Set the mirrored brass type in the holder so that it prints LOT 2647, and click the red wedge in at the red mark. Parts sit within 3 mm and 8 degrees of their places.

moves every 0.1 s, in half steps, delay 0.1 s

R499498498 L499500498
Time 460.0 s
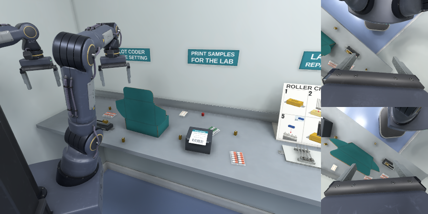C525 R449564460500600500403500475110e443515383 L370561448500600500403500475110e321513388

B501501497
B503503487
B507506475
B511509463
B514511452
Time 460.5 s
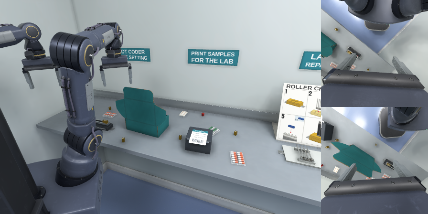C525 R452564457500600500402500482110e441515381 L372561451500600500402500482110e320513394

B516513443
L499498498 B518515436
B520516430
B522517427
R499500498 B522517424
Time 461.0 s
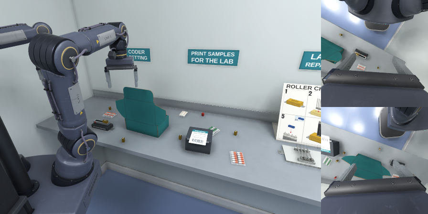C525 R461564445500600500400500507110e431515374 L382561459500600500400500507110e317513417

B522517425
B521516429
B519515433
B516513442
B514512451
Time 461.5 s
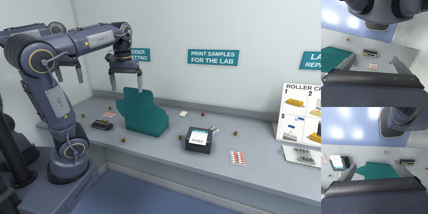C525 R467564431500600500405500532110e419515370 L394561466500600500405500532110e321513441

B511510460
B508506472
B504503485
hold
hold
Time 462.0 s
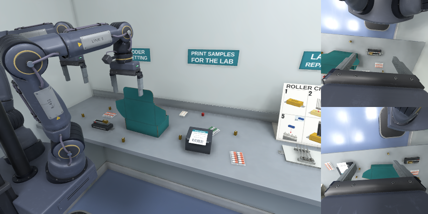C525 R468564426500600500409500541110e415515369 L399561467500600500409500541110e323513450

hold
hold
L498506511500504500460
L499514523500510500460
L499528544500520500460
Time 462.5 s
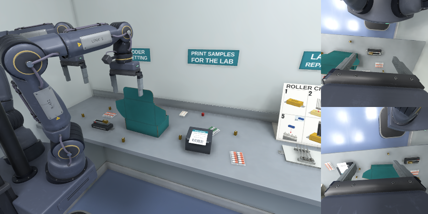C525 R468564426500600500409500541110e415515369 L399562469500600500410500544110e324513450

L499540562500528500500
L501548575500534500500
L502552584502538499460
L502556587502540499460
L501556589500540500468
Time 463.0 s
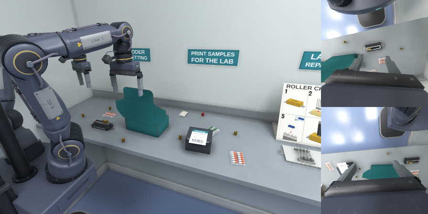C525 R468564426500600500409500541110e415515369 L400576490500600500430500571051e329515458

L500554588500540500500
L501554585502540499500
L502556587502540499500
L502554587502540499500
L500554588502540499500
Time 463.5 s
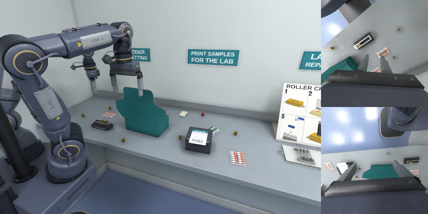C525 R468564426500600500409500541110e415515369 L402592514500600500461500592034e337522472

L502554587502540499500
L502554584502540499500
L500556588500540500500
L500554588500538500500
L502558587502540499500
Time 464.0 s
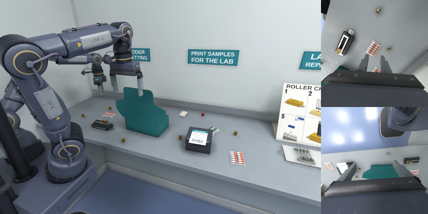C525 R468564426500600500409500541110e415515369 L403607539499600499498501600034e345536488

L501558575502536499500
L501562565502530499500
L500564549502522499500
L498562533502516499500
L499548516
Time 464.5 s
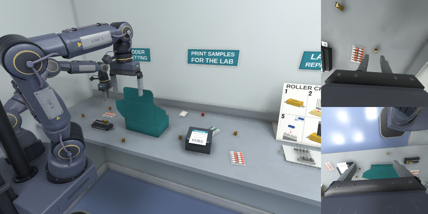C525 R468564426500600500409500541110e415515369 L404625555500600500524500597034e351551499

L501534504500502500500
L499514498
L499504498
hold
hold
hold
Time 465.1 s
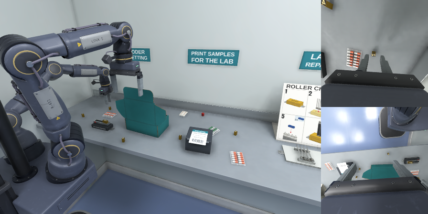C525 R468564426500600500409500541110e415515369 L404630556500600500525500597034e351554500

hold
L498496497
hold
hold
L498498497
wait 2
L499508498500502500500
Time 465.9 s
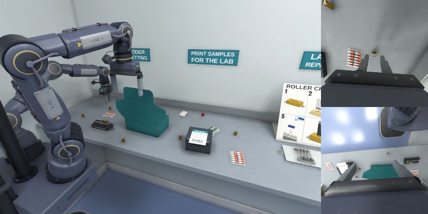C525 R468564426500600500409500541110e415515369 L404629556500600500525500597034e351553500

L498520497
L498534497500502500500
L497540500502502499500
L497534500
L497524500
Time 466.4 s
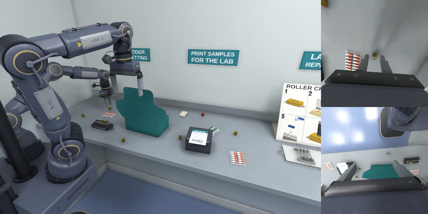C525 R468564426500600500409500541110e415515369 L404637555500600500526500596034e351556501

L499512498
hold
hold
L498498497500500500466
hold
hold
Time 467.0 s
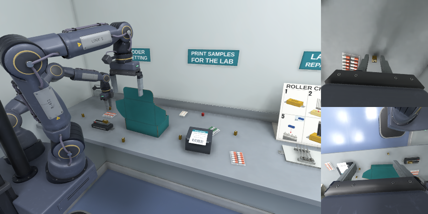C525 R468564426500600500409500541110e415515369 L404640555500600500526500596033e352556502

hold
hold
hold
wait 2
R494508502500490500460 L497486500
R490522510500478500460 L497472500
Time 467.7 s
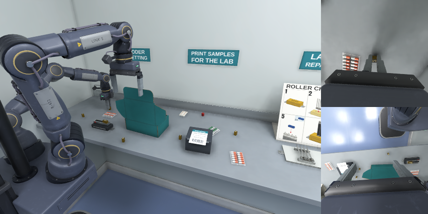C525 R468564426500600500408500540110e415515369 L404640555500600500526500596013e351556502

R483540517500460500460 L499448496
R477558526500442500460 L501428487500502500500
R472574534500428500460 L502418464
R470582538502420499460 L505426438500504500500
R467584537502416499469 L508450417500506500500
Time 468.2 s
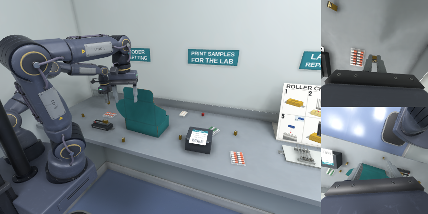C525 R463580433500600499401500490058e421515368 L404623550500600500527500596013e348545495

R467584537500416500500 L509476404498508501500
R469586539500416500500 L510492398498508501500
R467586540501416502500 L510496395500508500500
R469582536503422500500 L508498397500506500500
R471582535502426499500 L509498394500506500500
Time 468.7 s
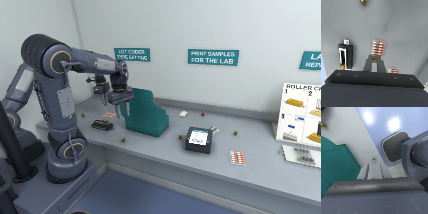C525 R455603444500600499438499422034e434516376 L406618524500600501534499594013e343531483

R477580530502438499500 L508498397499508498500
R484576526501452502500 L508502399497508500500
R488572521501466502500 L506514408498506501500
R493566515502478499500 L506524425500506500500
R497550509502490499500 L504528456
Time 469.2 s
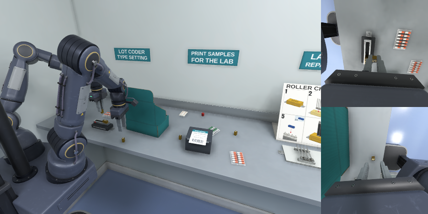C525 R450625452499600500481499402034e447519391 L409620497500600500540500592013e343525475

R498530504 L500524483
R498512501 L498514497
hold
R499498498
hold
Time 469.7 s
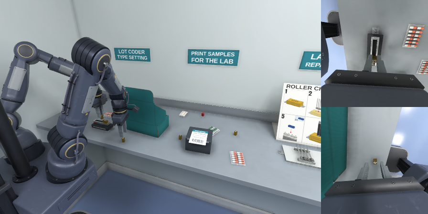C525 R450631453500600500483500401034e449520394 L409625493500600500541500591013e344526475

hold
hold
hold
R498496497 L497500500
hold
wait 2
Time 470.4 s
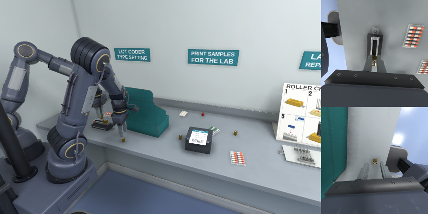C525 R450631453500600500483500401034e449520394 L409625494500600500541500591013e344526475

L499506498
L498514497
L496520498
L497520500
L499518498
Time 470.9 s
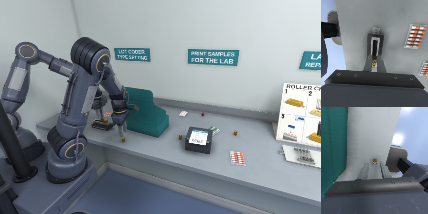C525 R450631453500600500483500401034e449520394 L409628493500600500541500591013e345527476

L499516498
L499514498
L500510497
hold
L500500497
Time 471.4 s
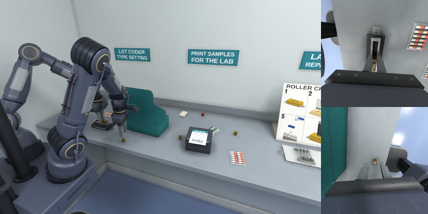C525 R450631453500600500483500401034e449520394 L409632493500600500541500591013e347528477

hold
hold
R499508498 L499500498500500500512
R499518498
R499528498
R498532497500502500500
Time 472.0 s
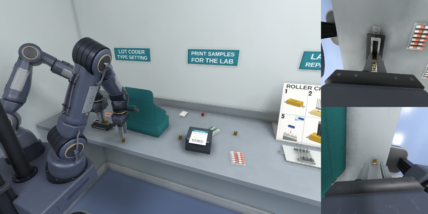C525 R450634453500600500483500401034e451521397 L409632493500600500541500591018e347528477

R496528498e521514520
R497520500
R497510500
hold
R499498498
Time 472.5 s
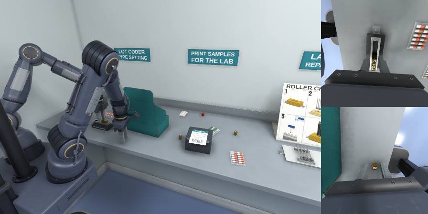C525 R450640453500600500482500402034e455523400 L409632493500600500541500591025e347528477

R499498498500500500466
hold
hold
hold
hold
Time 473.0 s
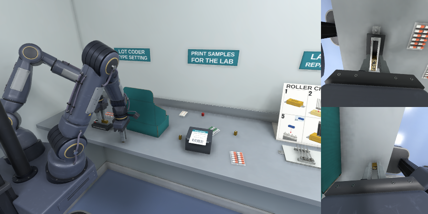C525 R450640452499600500482500402013e455523400 L409632493500600500541500591025e347528477

hold
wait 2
R499486498 L497488500
R498470497 L497472500
R491446494500504500500 L492450503500496500500
R484426494500512500500 L482436510500488500509
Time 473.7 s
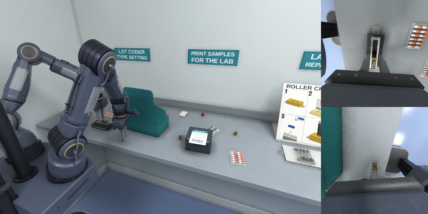C525 R450633452499600500481500402013e451521395 L409626493500600500540500592025e344526476

R468420500499540498500 L459446529500468500500
R450426508500568500500 L434466546500448500500
R437452515500586500500 L421484558500438500500
R432478518500598500500 L416494561500434500500
R432494521500604500500 L416500561500434500500
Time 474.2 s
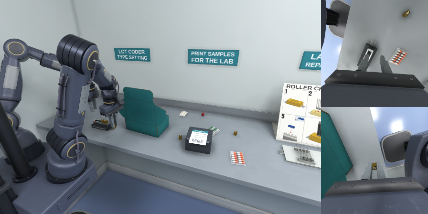C525 R436618455500600500426500432013e443517389 L392618506500600500494500600034e332522473

R432498521500604500500 L417500560500434500500
R435500526501602502500 L419500559500436500500
R440500530501602502500 L421502558500438500500
R446500535501604502500 L424510555501442502500
R454498542500602500500 L432522550501448502500
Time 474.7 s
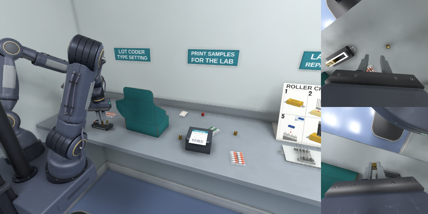C525 R420618463500600500403500524013e444518401 L371619523500600500438500578034e324521474

R459498550500602500500 L450538537500460500500
R465500558500604500500 L464550525500472500500
R470500562501604502500 L481544511500486500500
R474498564503602500500 L494528502
R474498564502602499500e475512559 L500514497
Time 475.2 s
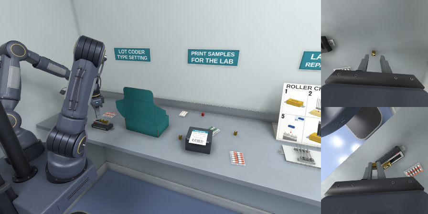C525 R411618480500600500465500594013e439520418 L362630530500600499422501562034e325524479

R474502564502602499500 L500504497501500502500
R480514558502590499500
R483524549501576502500
R488528528501546502500
R495526511502520499500
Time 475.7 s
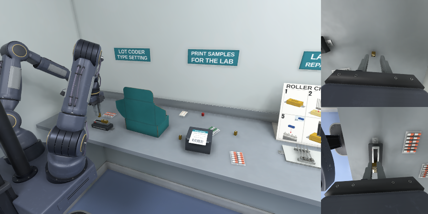C525 R406623495500600499539501592013e432524432 L362631530499600500422500562034e326525479

R500514500
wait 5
L500498497
R500500497
hold
L500498497
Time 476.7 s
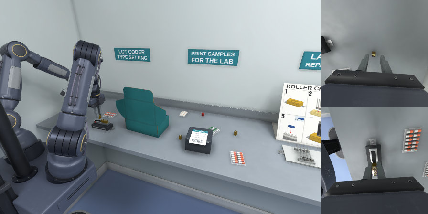C525 R406625495500600500541500591013e431524433 L363631530499600500422500562034e326525479

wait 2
R500506497
R502516496
R502520496
R500518497
R500518497
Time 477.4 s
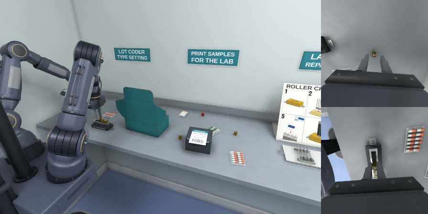C525 R406628494500600500541500591013e431525435 L363631530499600500422500562034e326524479

R500516497
R500512497
R502508496
R503504498
hold
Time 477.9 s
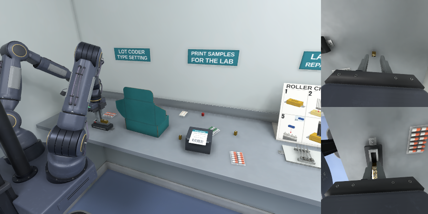C525 R406632494500600500541500591013e431526437 L363631530499600500422500562034e326524479

hold
R500500497500498500512 L500508497e511502502
L502518496
L501528494
L499534496
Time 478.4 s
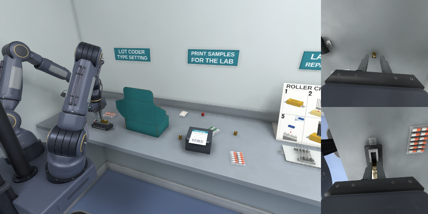C525 R407632494500600500540500592024e431526437 L363635529499600500422500562034e328525480

L500530497
L500522497
hold
hold
hold
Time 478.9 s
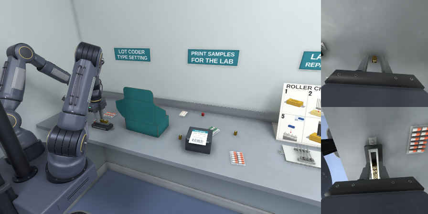C525 R407632494500600500540500592025e431526437 L363640529499600500422500562034e330527482

L500498497500500500466
hold
hold
hold
hold
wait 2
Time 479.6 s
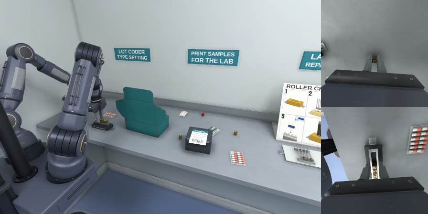C525 R407632494500600500540500592025e431526437 L363640529499600500422500562013e330527482

hold
R500486497 L499488498
R500468497500500500509 L499472498
R509444491500494500500 L504444495502502499500
R522428482500486500500 L510426490500508500500
R547436462500470497500 L527420476500526500500
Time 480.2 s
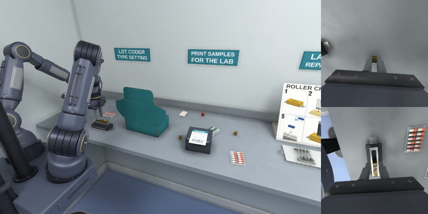C525 R408624493500600500537500593034e433523429 L363631528500600500422500563013e326523477

R570452444499454496500 L549426461500546500500
R582470433498444494500 L567454446500560500500
R588476431498442494500 L577478436500572500500
R585480433498442494500 L580494432500574500500
R585480433500440493500 L582498433500576500500
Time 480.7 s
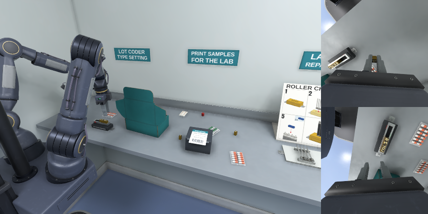C525 R428613477504600501492500600034e441518406 L379618515500600500464500593013e327521472

R587478432501440494500 L582498433500578500500
R588478434502438496500 L579502435500574500500
R590482437502436496500 L571512441499566498500
R588484441500434497500 L557524453499554498500
R588484444500432497500 L534528472500532500500
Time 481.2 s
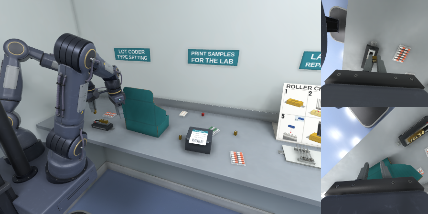C525 R452608459506600506438499579034e439516383 L400620498500600500531500595013e337523474

R592486443499430498500 L511526488500514500500
R593490448497428500500 L499514496
R593492452497424500500
R595496458494420499500
R599498460492416499500
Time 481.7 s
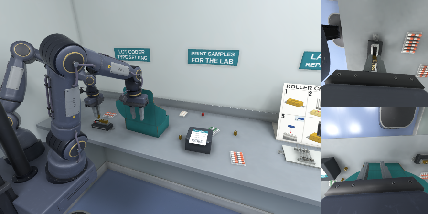C525 R478605445501600508403499522034e438516380 L403625496500600500541500591013e340525475

R604502467492414499500
R605502476493416497500
R608502491492418496500
R605502507494424495500
R597502530498434497500
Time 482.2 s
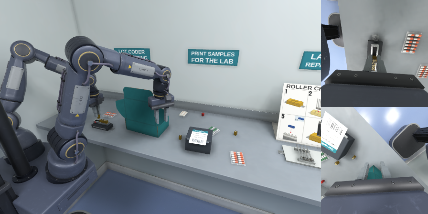C525 R507606438499600500415499447034e451521395 L403625496500600500541500591013e340525475

R590504552500444497500
R572520562500456497500
R552540561502466499500
R525558546502476499500
R501568529502486499500
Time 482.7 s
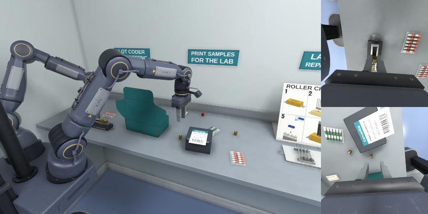C525 R528613451499600500445499416034e466533410 L403625496500600500541500591013e340525475

R487570516
R481566508
R482552505
R487532502
R493514500
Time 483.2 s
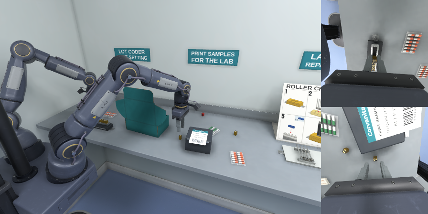C525 R525630455500600500449500414034e469537413 L403625496500600500541500591013e340525475

hold
R497498500
hold
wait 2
R494496499
L496498501
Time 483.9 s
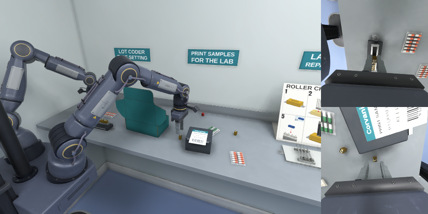C525 R525631455500600500449500414034e469537413 L403625496500600500541500591013e340525475

hold
hold
hold
L496508498
L496516498
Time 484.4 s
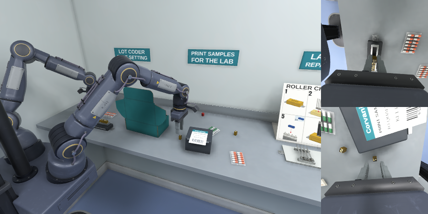C525 R525631455500600500449500414034e469537413 L403625496500600500541500591013e340525475

L497520500
L497520500
L497520500
L496516498
L499512498
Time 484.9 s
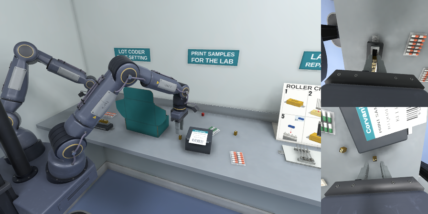C525 R525631455500600500449500414034e469537413 L403631496499600500540500591013e342526477

L502508496
L500504497
L499500498
hold
hold
L497500500500500500512
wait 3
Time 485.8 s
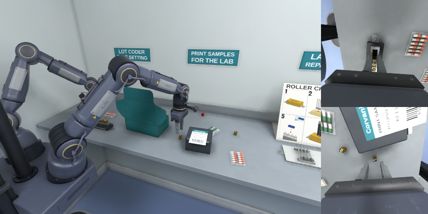C525 R525631455500600500449500414034e469537413 L403632495500600500541500591013e343527477

hold
hold
R499490498 L499492498
R502478499 L499480498
R507458500 L500458503
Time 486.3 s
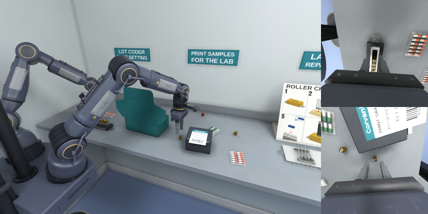C525 R525630455500600500449500414034e468536412 L403631496499600500541500591025e342526477

R513434501 L501436509
R516420516499506498500 L508428529502496499509
R515416539499514498500 L520434557500492500500
R507432566500522500500 L529448580500490500500
R498452589500528500500 L533458589500490500500
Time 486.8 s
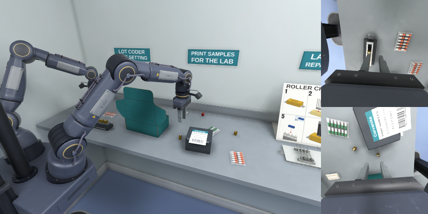C525 R529611461500600500443500418034e468537416 L407615505500600500537500593030e341526477

R483470597500532500500 L532464588500490500500
R464480596500534500500 L528468583500490500500
R444486580500532500500 L521474561502492499500
R423490568500532500500 L514482541502494499500
R409494551500530500500 L505490521
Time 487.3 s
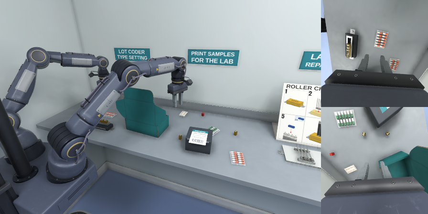C525 R521605486500600500421500439034e464541431 L416607526500600500529500596034e350535484

R399498541502528499500
R401500533500524500500 L498498501
R407500528500522500500
R428502523500518500500
R451500514501512502500
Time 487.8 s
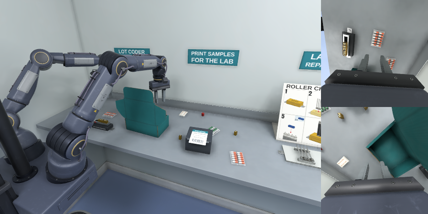C525 R496605497500600500409500459034e453533432 L416606528500600500528500596034e351536485

R473498507501506502500
R488498501
hold
R499498498500500500500
hold
B500498500
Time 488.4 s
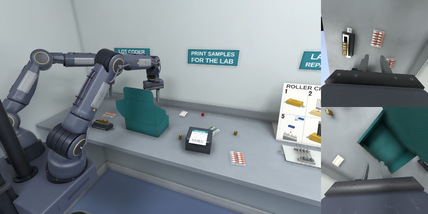C525 R491605498500600500407500463034e452532432 L416606528500600500528500596034e351536485

B501492500
B503483500
B505473500
B507465500
B508458500
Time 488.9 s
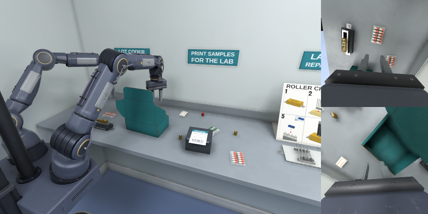C525 R500605496500600500407500463034e463532429 L425606526500600500528500596034e362536482

B509451500
B510446500
B510441499
B511436500
B512435500
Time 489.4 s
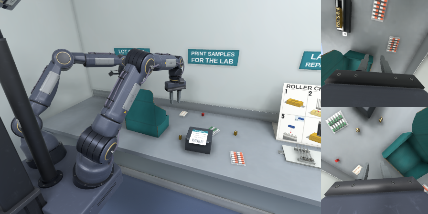C525 R529605489500600500407500463034e493532421 L454606518500600500528500596034e392536475

B513432500
B512433500
B512433500
B511438499
B510441499
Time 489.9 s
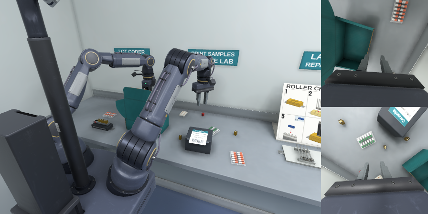C525 R566606480500600500407500463034e530532412 L491606509500600500528500596034e429536466

L494498499 B510445500
B509450500
B508457500
B506466500
B505472500
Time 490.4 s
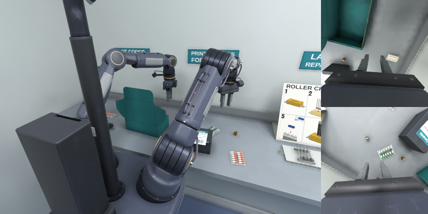C525 R593606473499600500407499464034e555532406 L518606502499600500528500596034e454536459

B503481500
B502491500
hold
hold
hold
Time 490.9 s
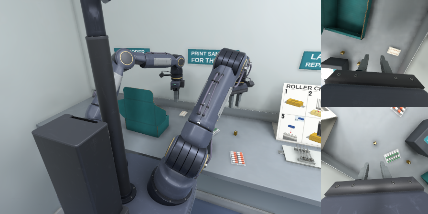C525 R599605472500600500407500463034e560532405 L524606501500600500528500596034e459536458

R500500497
hold
hold
hold
L498490494
L500480486500502500500
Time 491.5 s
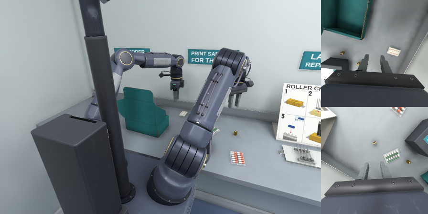C525 R599606472500600500407500463034e560532405 L524606501500600500528500596034e459536458

L503482462500506500500
L506492435500510500500
L510498413500514500500
L512498402500516500500
L512498399500516500500
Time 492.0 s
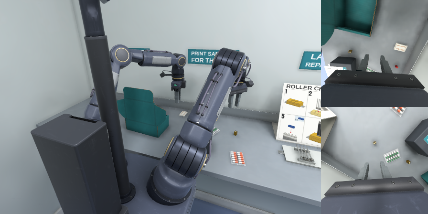C525 R599606471500600500407500463034e560532405 L526603485500600500537500593034e456529451

L511502400500516500500
L508514407500514500500
L504528419499512498500
L499546435499510498500
L491558452500506500500
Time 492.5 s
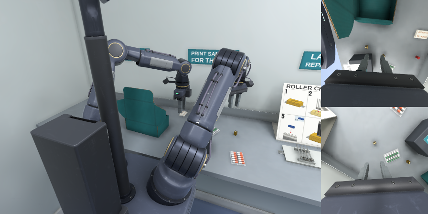C525 R599606471500600500407500463034e560532405 L529608460500600501549499587034e455525444

L489562471500504500500
L487564485
L485562493
L487560495
L491544497
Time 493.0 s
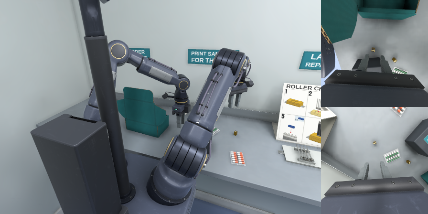C525 R599606472500600500407500463034e560532405 L526625455500600501551499586034e459527446

L493528497
L494512499
hold
hold
hold
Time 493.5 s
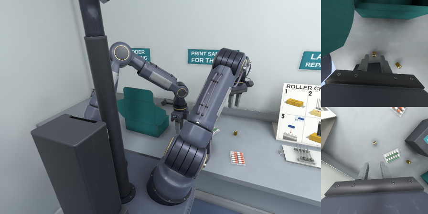C525 R599606471500600500407500463034e560532405 L525631455500600501551499586034e460528446

L497508500
L497518500
L496528501
L496532501500502500500
L496528498
L498520497
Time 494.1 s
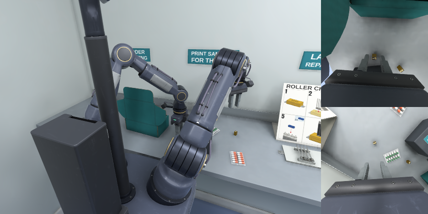C525 R599606472500600500407500463034e560532405 L524638455500600500551500586034e463531448

L497508500
L497502500
hold
L499498498500500500466
hold
hold
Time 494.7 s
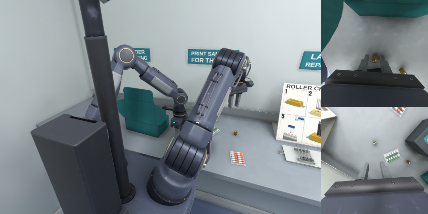C525 R599606471500600500407500463034e560532405 L524640455500600501552500586034e464531448

hold
hold
hold
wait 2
R490500507500508500500 L500486500
R483504517503516500500 L503468500
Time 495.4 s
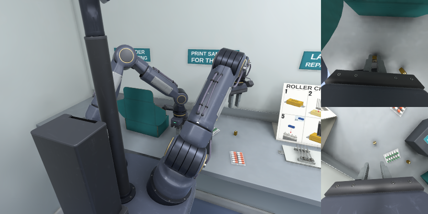C525 R599606472500600500407500464034e560533405 L524639455499600500552500586013e464531448

R469508536506530501500 L507440500
R456514552508544501500 L510418500
R444518566510556500500 L510400500
R441518573510562500500 L507392500
R439518577512564499500 L498388501500498500500
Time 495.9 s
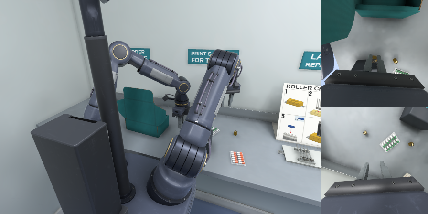C525 R589610485500600507400500502034e554535414 L527619455500600501552500586013e456525444

R441520576510566498500 L488392504
R439522577509566496500 L473392504499498498500
R442524574511564495500 L462396505499496498500
R448528565511558495500 L453402506500496500500
R456536555508552494500 L447402505500496500500
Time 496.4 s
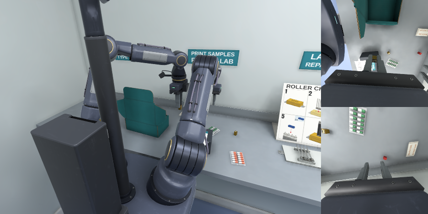C525 R574616507510599513419500559034e541542428 L521590457501600500549499587013e443519439

R467546540505538497500 L442406504500496500500
R477552526503526498500 L436412506498496501500
R488544514503514498500 L426422505500494503500
R495528503502504499500 L413434505502494503500
R500512497 L402450503502494503500
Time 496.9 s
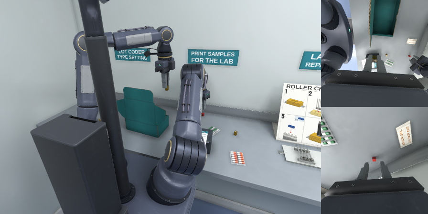C525 R567628516516598513438500579034e535550435 L503566459500600500545500589013e427515433

L396466504501494504500
L389484505501494504500
R499498498 L389498505501494504500
L389510505502494506500
L391520508503496505500
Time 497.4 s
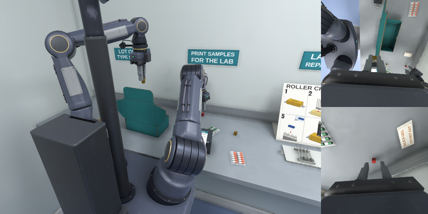C525 R567629516516598513438500578034e535550436 L474560461497600501540500592013e405516423

L397530513502496503500
L398538518
L404544523500498503500
L407550528
L414556533
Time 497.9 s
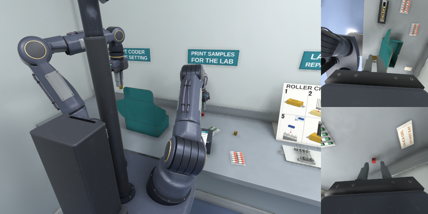C525 R567629516516598513438500578034e535550436 L446571467495600502538500593013e393519410

L418562536
L423564537502500499500
L430566539
L430570544502502499500
L434572546500502497500
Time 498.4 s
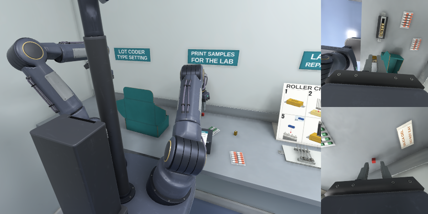C525 R567629516516598513438500578034e535550436 L425589478496600501538500593013e394518408

L439572545500502497500
L437574546500502497500
L437572546500502497500
L439574545499502498500
L449574538499502498500
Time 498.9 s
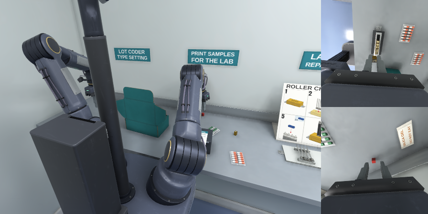C525 R567629516516598513438500578034e535550436 L407610491499600500540500592013e403516423

L462570529502502499500
L480552517
L495534506
L501514502
L502502499
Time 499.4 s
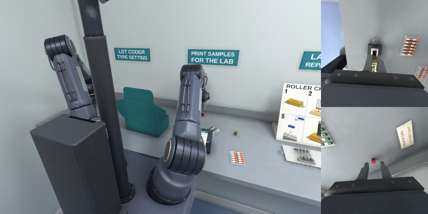C525 R567629516516598513438500578034e535550435 L400625497500600500541500591013e407518435

hold
hold
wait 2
R505500497 L505498497
hold
hold
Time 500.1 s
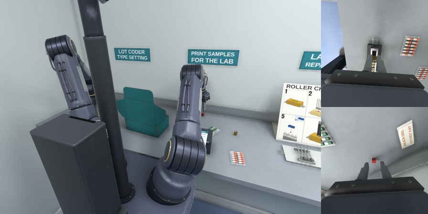C525 R567630515516598513438500578034e536550436 L400625497500600501541500591013e407518434

hold
L500506497
L501514494
L501518494
L500518497
L500518497
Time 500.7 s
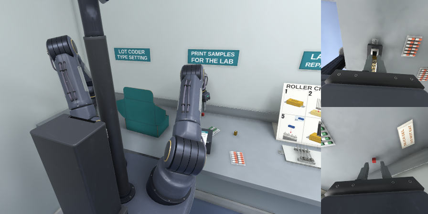C525 R567630515516598513438500578034e536550436 L400628497500600500541500591013e408519437

L500516497e513504518
L502512496e510504515
L505508497
hold
L502498496
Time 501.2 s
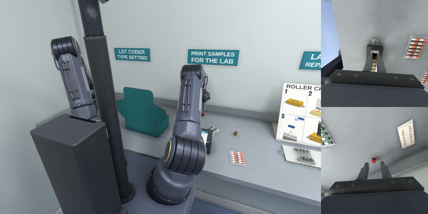C525 R567630515516598513438500578034e536550436 L401632497500600501541500591013e409520439

hold
hold
R503508498 L500498497500500500512
R504518499500502500500
R507532500
R508538501
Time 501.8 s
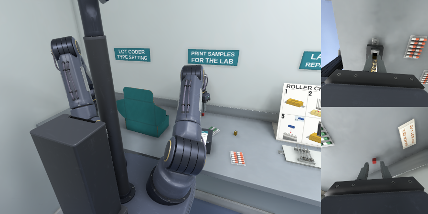C525 R568632516516598513439500579034e536552437 L401632496500600501541500591019e409520439

R507534500
R506522501
R502510499
hold
hold
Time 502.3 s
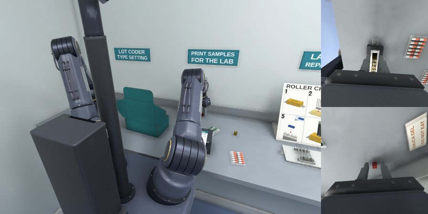C525 R569639516516598513439500579034e537555438 L401632496500600500541500591025e409520439

R500498497500500500466
hold
hold
hold
hold
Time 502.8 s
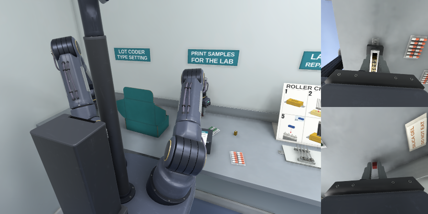C525 R569639516516598512439500579013e537555438 L401632496500600500541500591025e409520439

hold
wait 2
R499486496 L500486497
R495468493 L503470498500502500540
R489440488501504502500 L511446502500504500540
R481420484500510503500 L525430507500506500540
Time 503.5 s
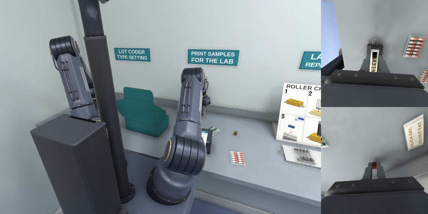C525 R568635516516598513439500579013e536551436 L401628497500600500542500591025e408518435

R471406476497526502500 L552444522500512500540
R462400473496544505500 L581464536500520500540
R452404470497564509500 L597482542500526500540
R446410464496582512500 L599490541500526500540
R437408461498596514500 L600492542500526500537
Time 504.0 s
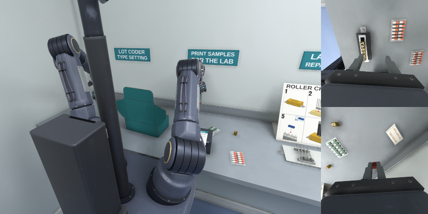C525 R558609509514599504476499597013e528542431 L420617505500600500556500583080e413518438

R436416464499598516500 L596492540500526500500
R436420467503598515500 L600490542500528500500
R445430470505588514500 L599490541502526499500
R460448477504566509500 L599492541500526497500e555520544
R475468486502542506500 L597492542500526497500
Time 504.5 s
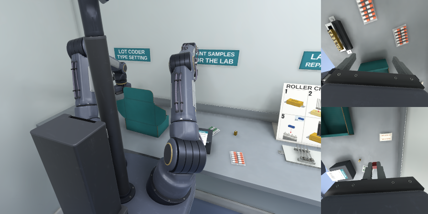C525 R542588501502600500558499581013e522535425 L447615516500600500575500566110e426523450

R491488494 L588492539500524500500
R498496497501506502500 L579492533500520500500
L556494522502514499500
L535496512502510499500
L516496506
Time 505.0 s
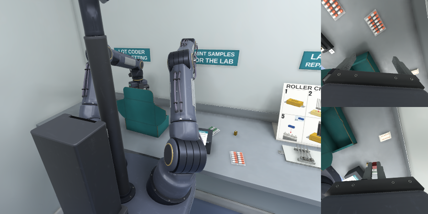C525 R540586501500600500568500573013e522534424 L468613525500600500586500551110e436529458

hold
hold
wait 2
R500498497
L498500497
hold
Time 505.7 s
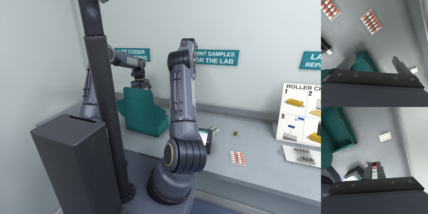C525 R540586501500600500568500573013e522534424 L469613526500600500587500550110e437529458

hold
hold
B499502501
B497508503
B493517507
B489527510
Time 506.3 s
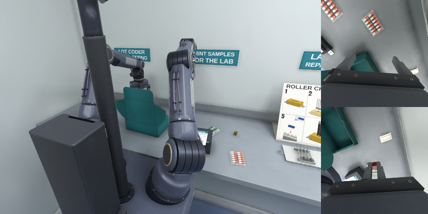C525 R535586501499600500568500574013e518534425 L464613526500600500586500551110e432529458

B485536514
B483542516
B480548519
B478553521
B476557523
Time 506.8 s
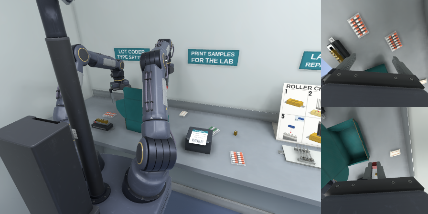C525 R500586506499600500562500578013e488534428 L428613526500600500583500556110e400529456

B474560524
B473562524
B473563525
B474562525
B476558523
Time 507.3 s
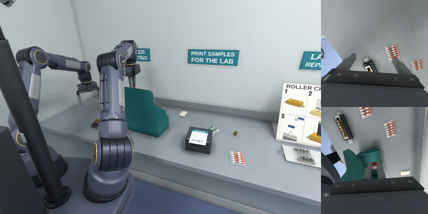C525 R449585508500600500555500584013e446534430 L376613521500600500577500564110e355529449

B478553521
B479549520
B482543517
B485537514
B488528511
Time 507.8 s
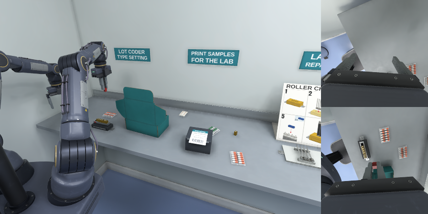C525 R412585507500600500549500587013e414534428 L337613514500600500572500569110e323529441

B491520508
B495511505
hold
hold
hold
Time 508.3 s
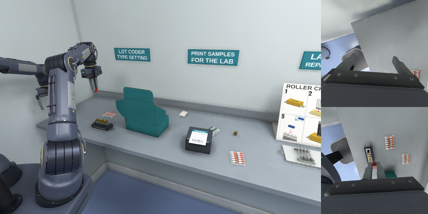C525 R405586506500600500547500588013e407534428 L330613513500600500571500570110e316529439

hold
hold
hold
hold
R499508496499500498500
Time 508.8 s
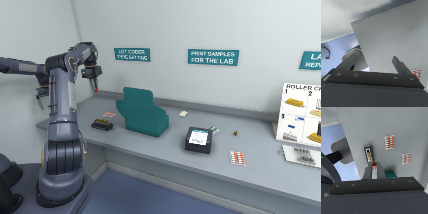C525 R404586506500600500547500588013e407534428 L330613512500600500571500570110e315529439

R496520491498498497500
R492540486497496492500
R490558482495496489500
R487576478492496486500
R486586476494496485500
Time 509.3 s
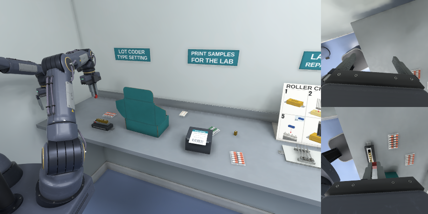C525 R402599503508600495545501589013e402535427 L330613512500600500571500570110e315529439

R487586475494494485500
R487584478494494485500
R490576482495496489500
R494566487497498492500
R497548492
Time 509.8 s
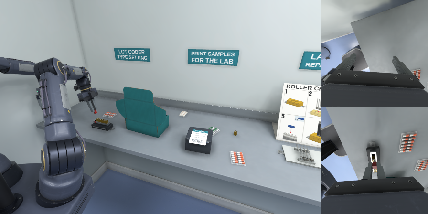C525 R398621498520598491541500591013e393540429 L330613513500600500571500570110e315529439

R499528496
R500512497
hold
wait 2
R502508499
R503518498500498500500
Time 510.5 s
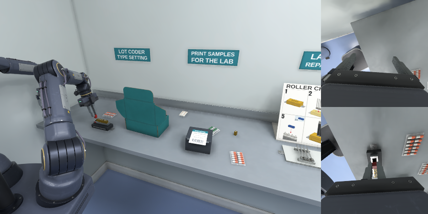C525 R398625498520598491541500591013e392541430 L330613512500600500571500570110e315529439

R502524496
R500520497
R502520499
R502520499
R502518496
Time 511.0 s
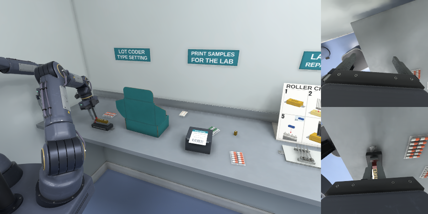C525 R398631498520598491540500592013e391543431 L329613512500600500571500570110e315529439

R505518497
R505524497
R507526495
R507528495
hold
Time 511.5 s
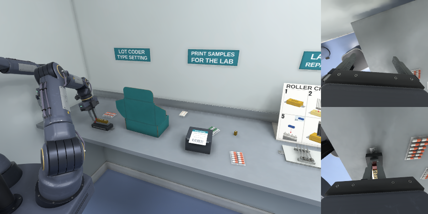C525 R398632498521597492540499592013e391543431 L329613512500600500571500570110e316529439

hold
R505518497
R505510497
R503502498
R503496498
R502494496
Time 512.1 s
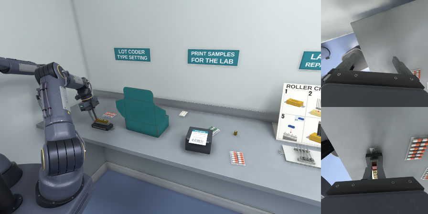C525 R398632498521597491540500592013e391543431 L329614513500600500571500570110e316529439

hold
hold
R503494498500500500512
hold
hold
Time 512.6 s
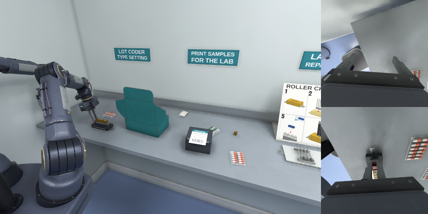C525 R398632498520598491540500592020e391543431 L329613513500600500571500570110e315529439

hold
R500498497
R500490497
R500476497500500500540
R501454492501500504540
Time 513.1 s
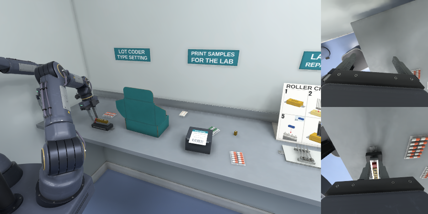C525 R398629498520597491540500592039e392542430 L330613513500600500571500570110e315529439

R502434482503500508540
R503422469506500513540
R503418459508500519540
R505420458508500521528
R504432463507500520500
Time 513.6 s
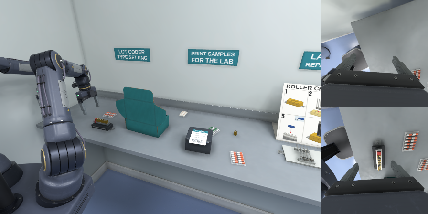C525 R399609490507600497540500592110e401527417 L330613512500600500571500570110e315529439

R503452473505500514500
R503470483503500508500
R501488492
hold
hold
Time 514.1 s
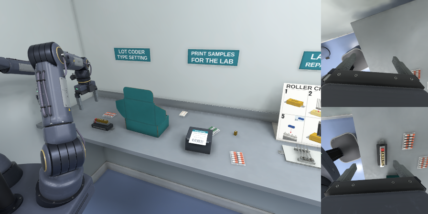C525 R399602486500600500540500592110e406522411 L330613512500600500571500570110e315529439

hold
R500498497
hold
hold
hold
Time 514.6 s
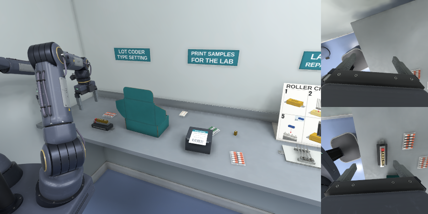C525 R399602486500600500540500592110e406522411 L330613512500600500571500570110e315529439

hold
hold
hold
hold
hold
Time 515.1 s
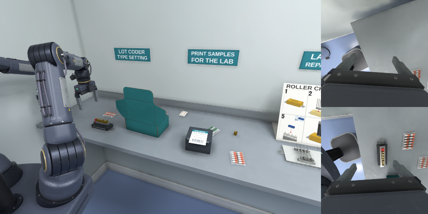C525 R399602486500600500540500592110e406522411 L330613512500600500571500570110e315529439

done
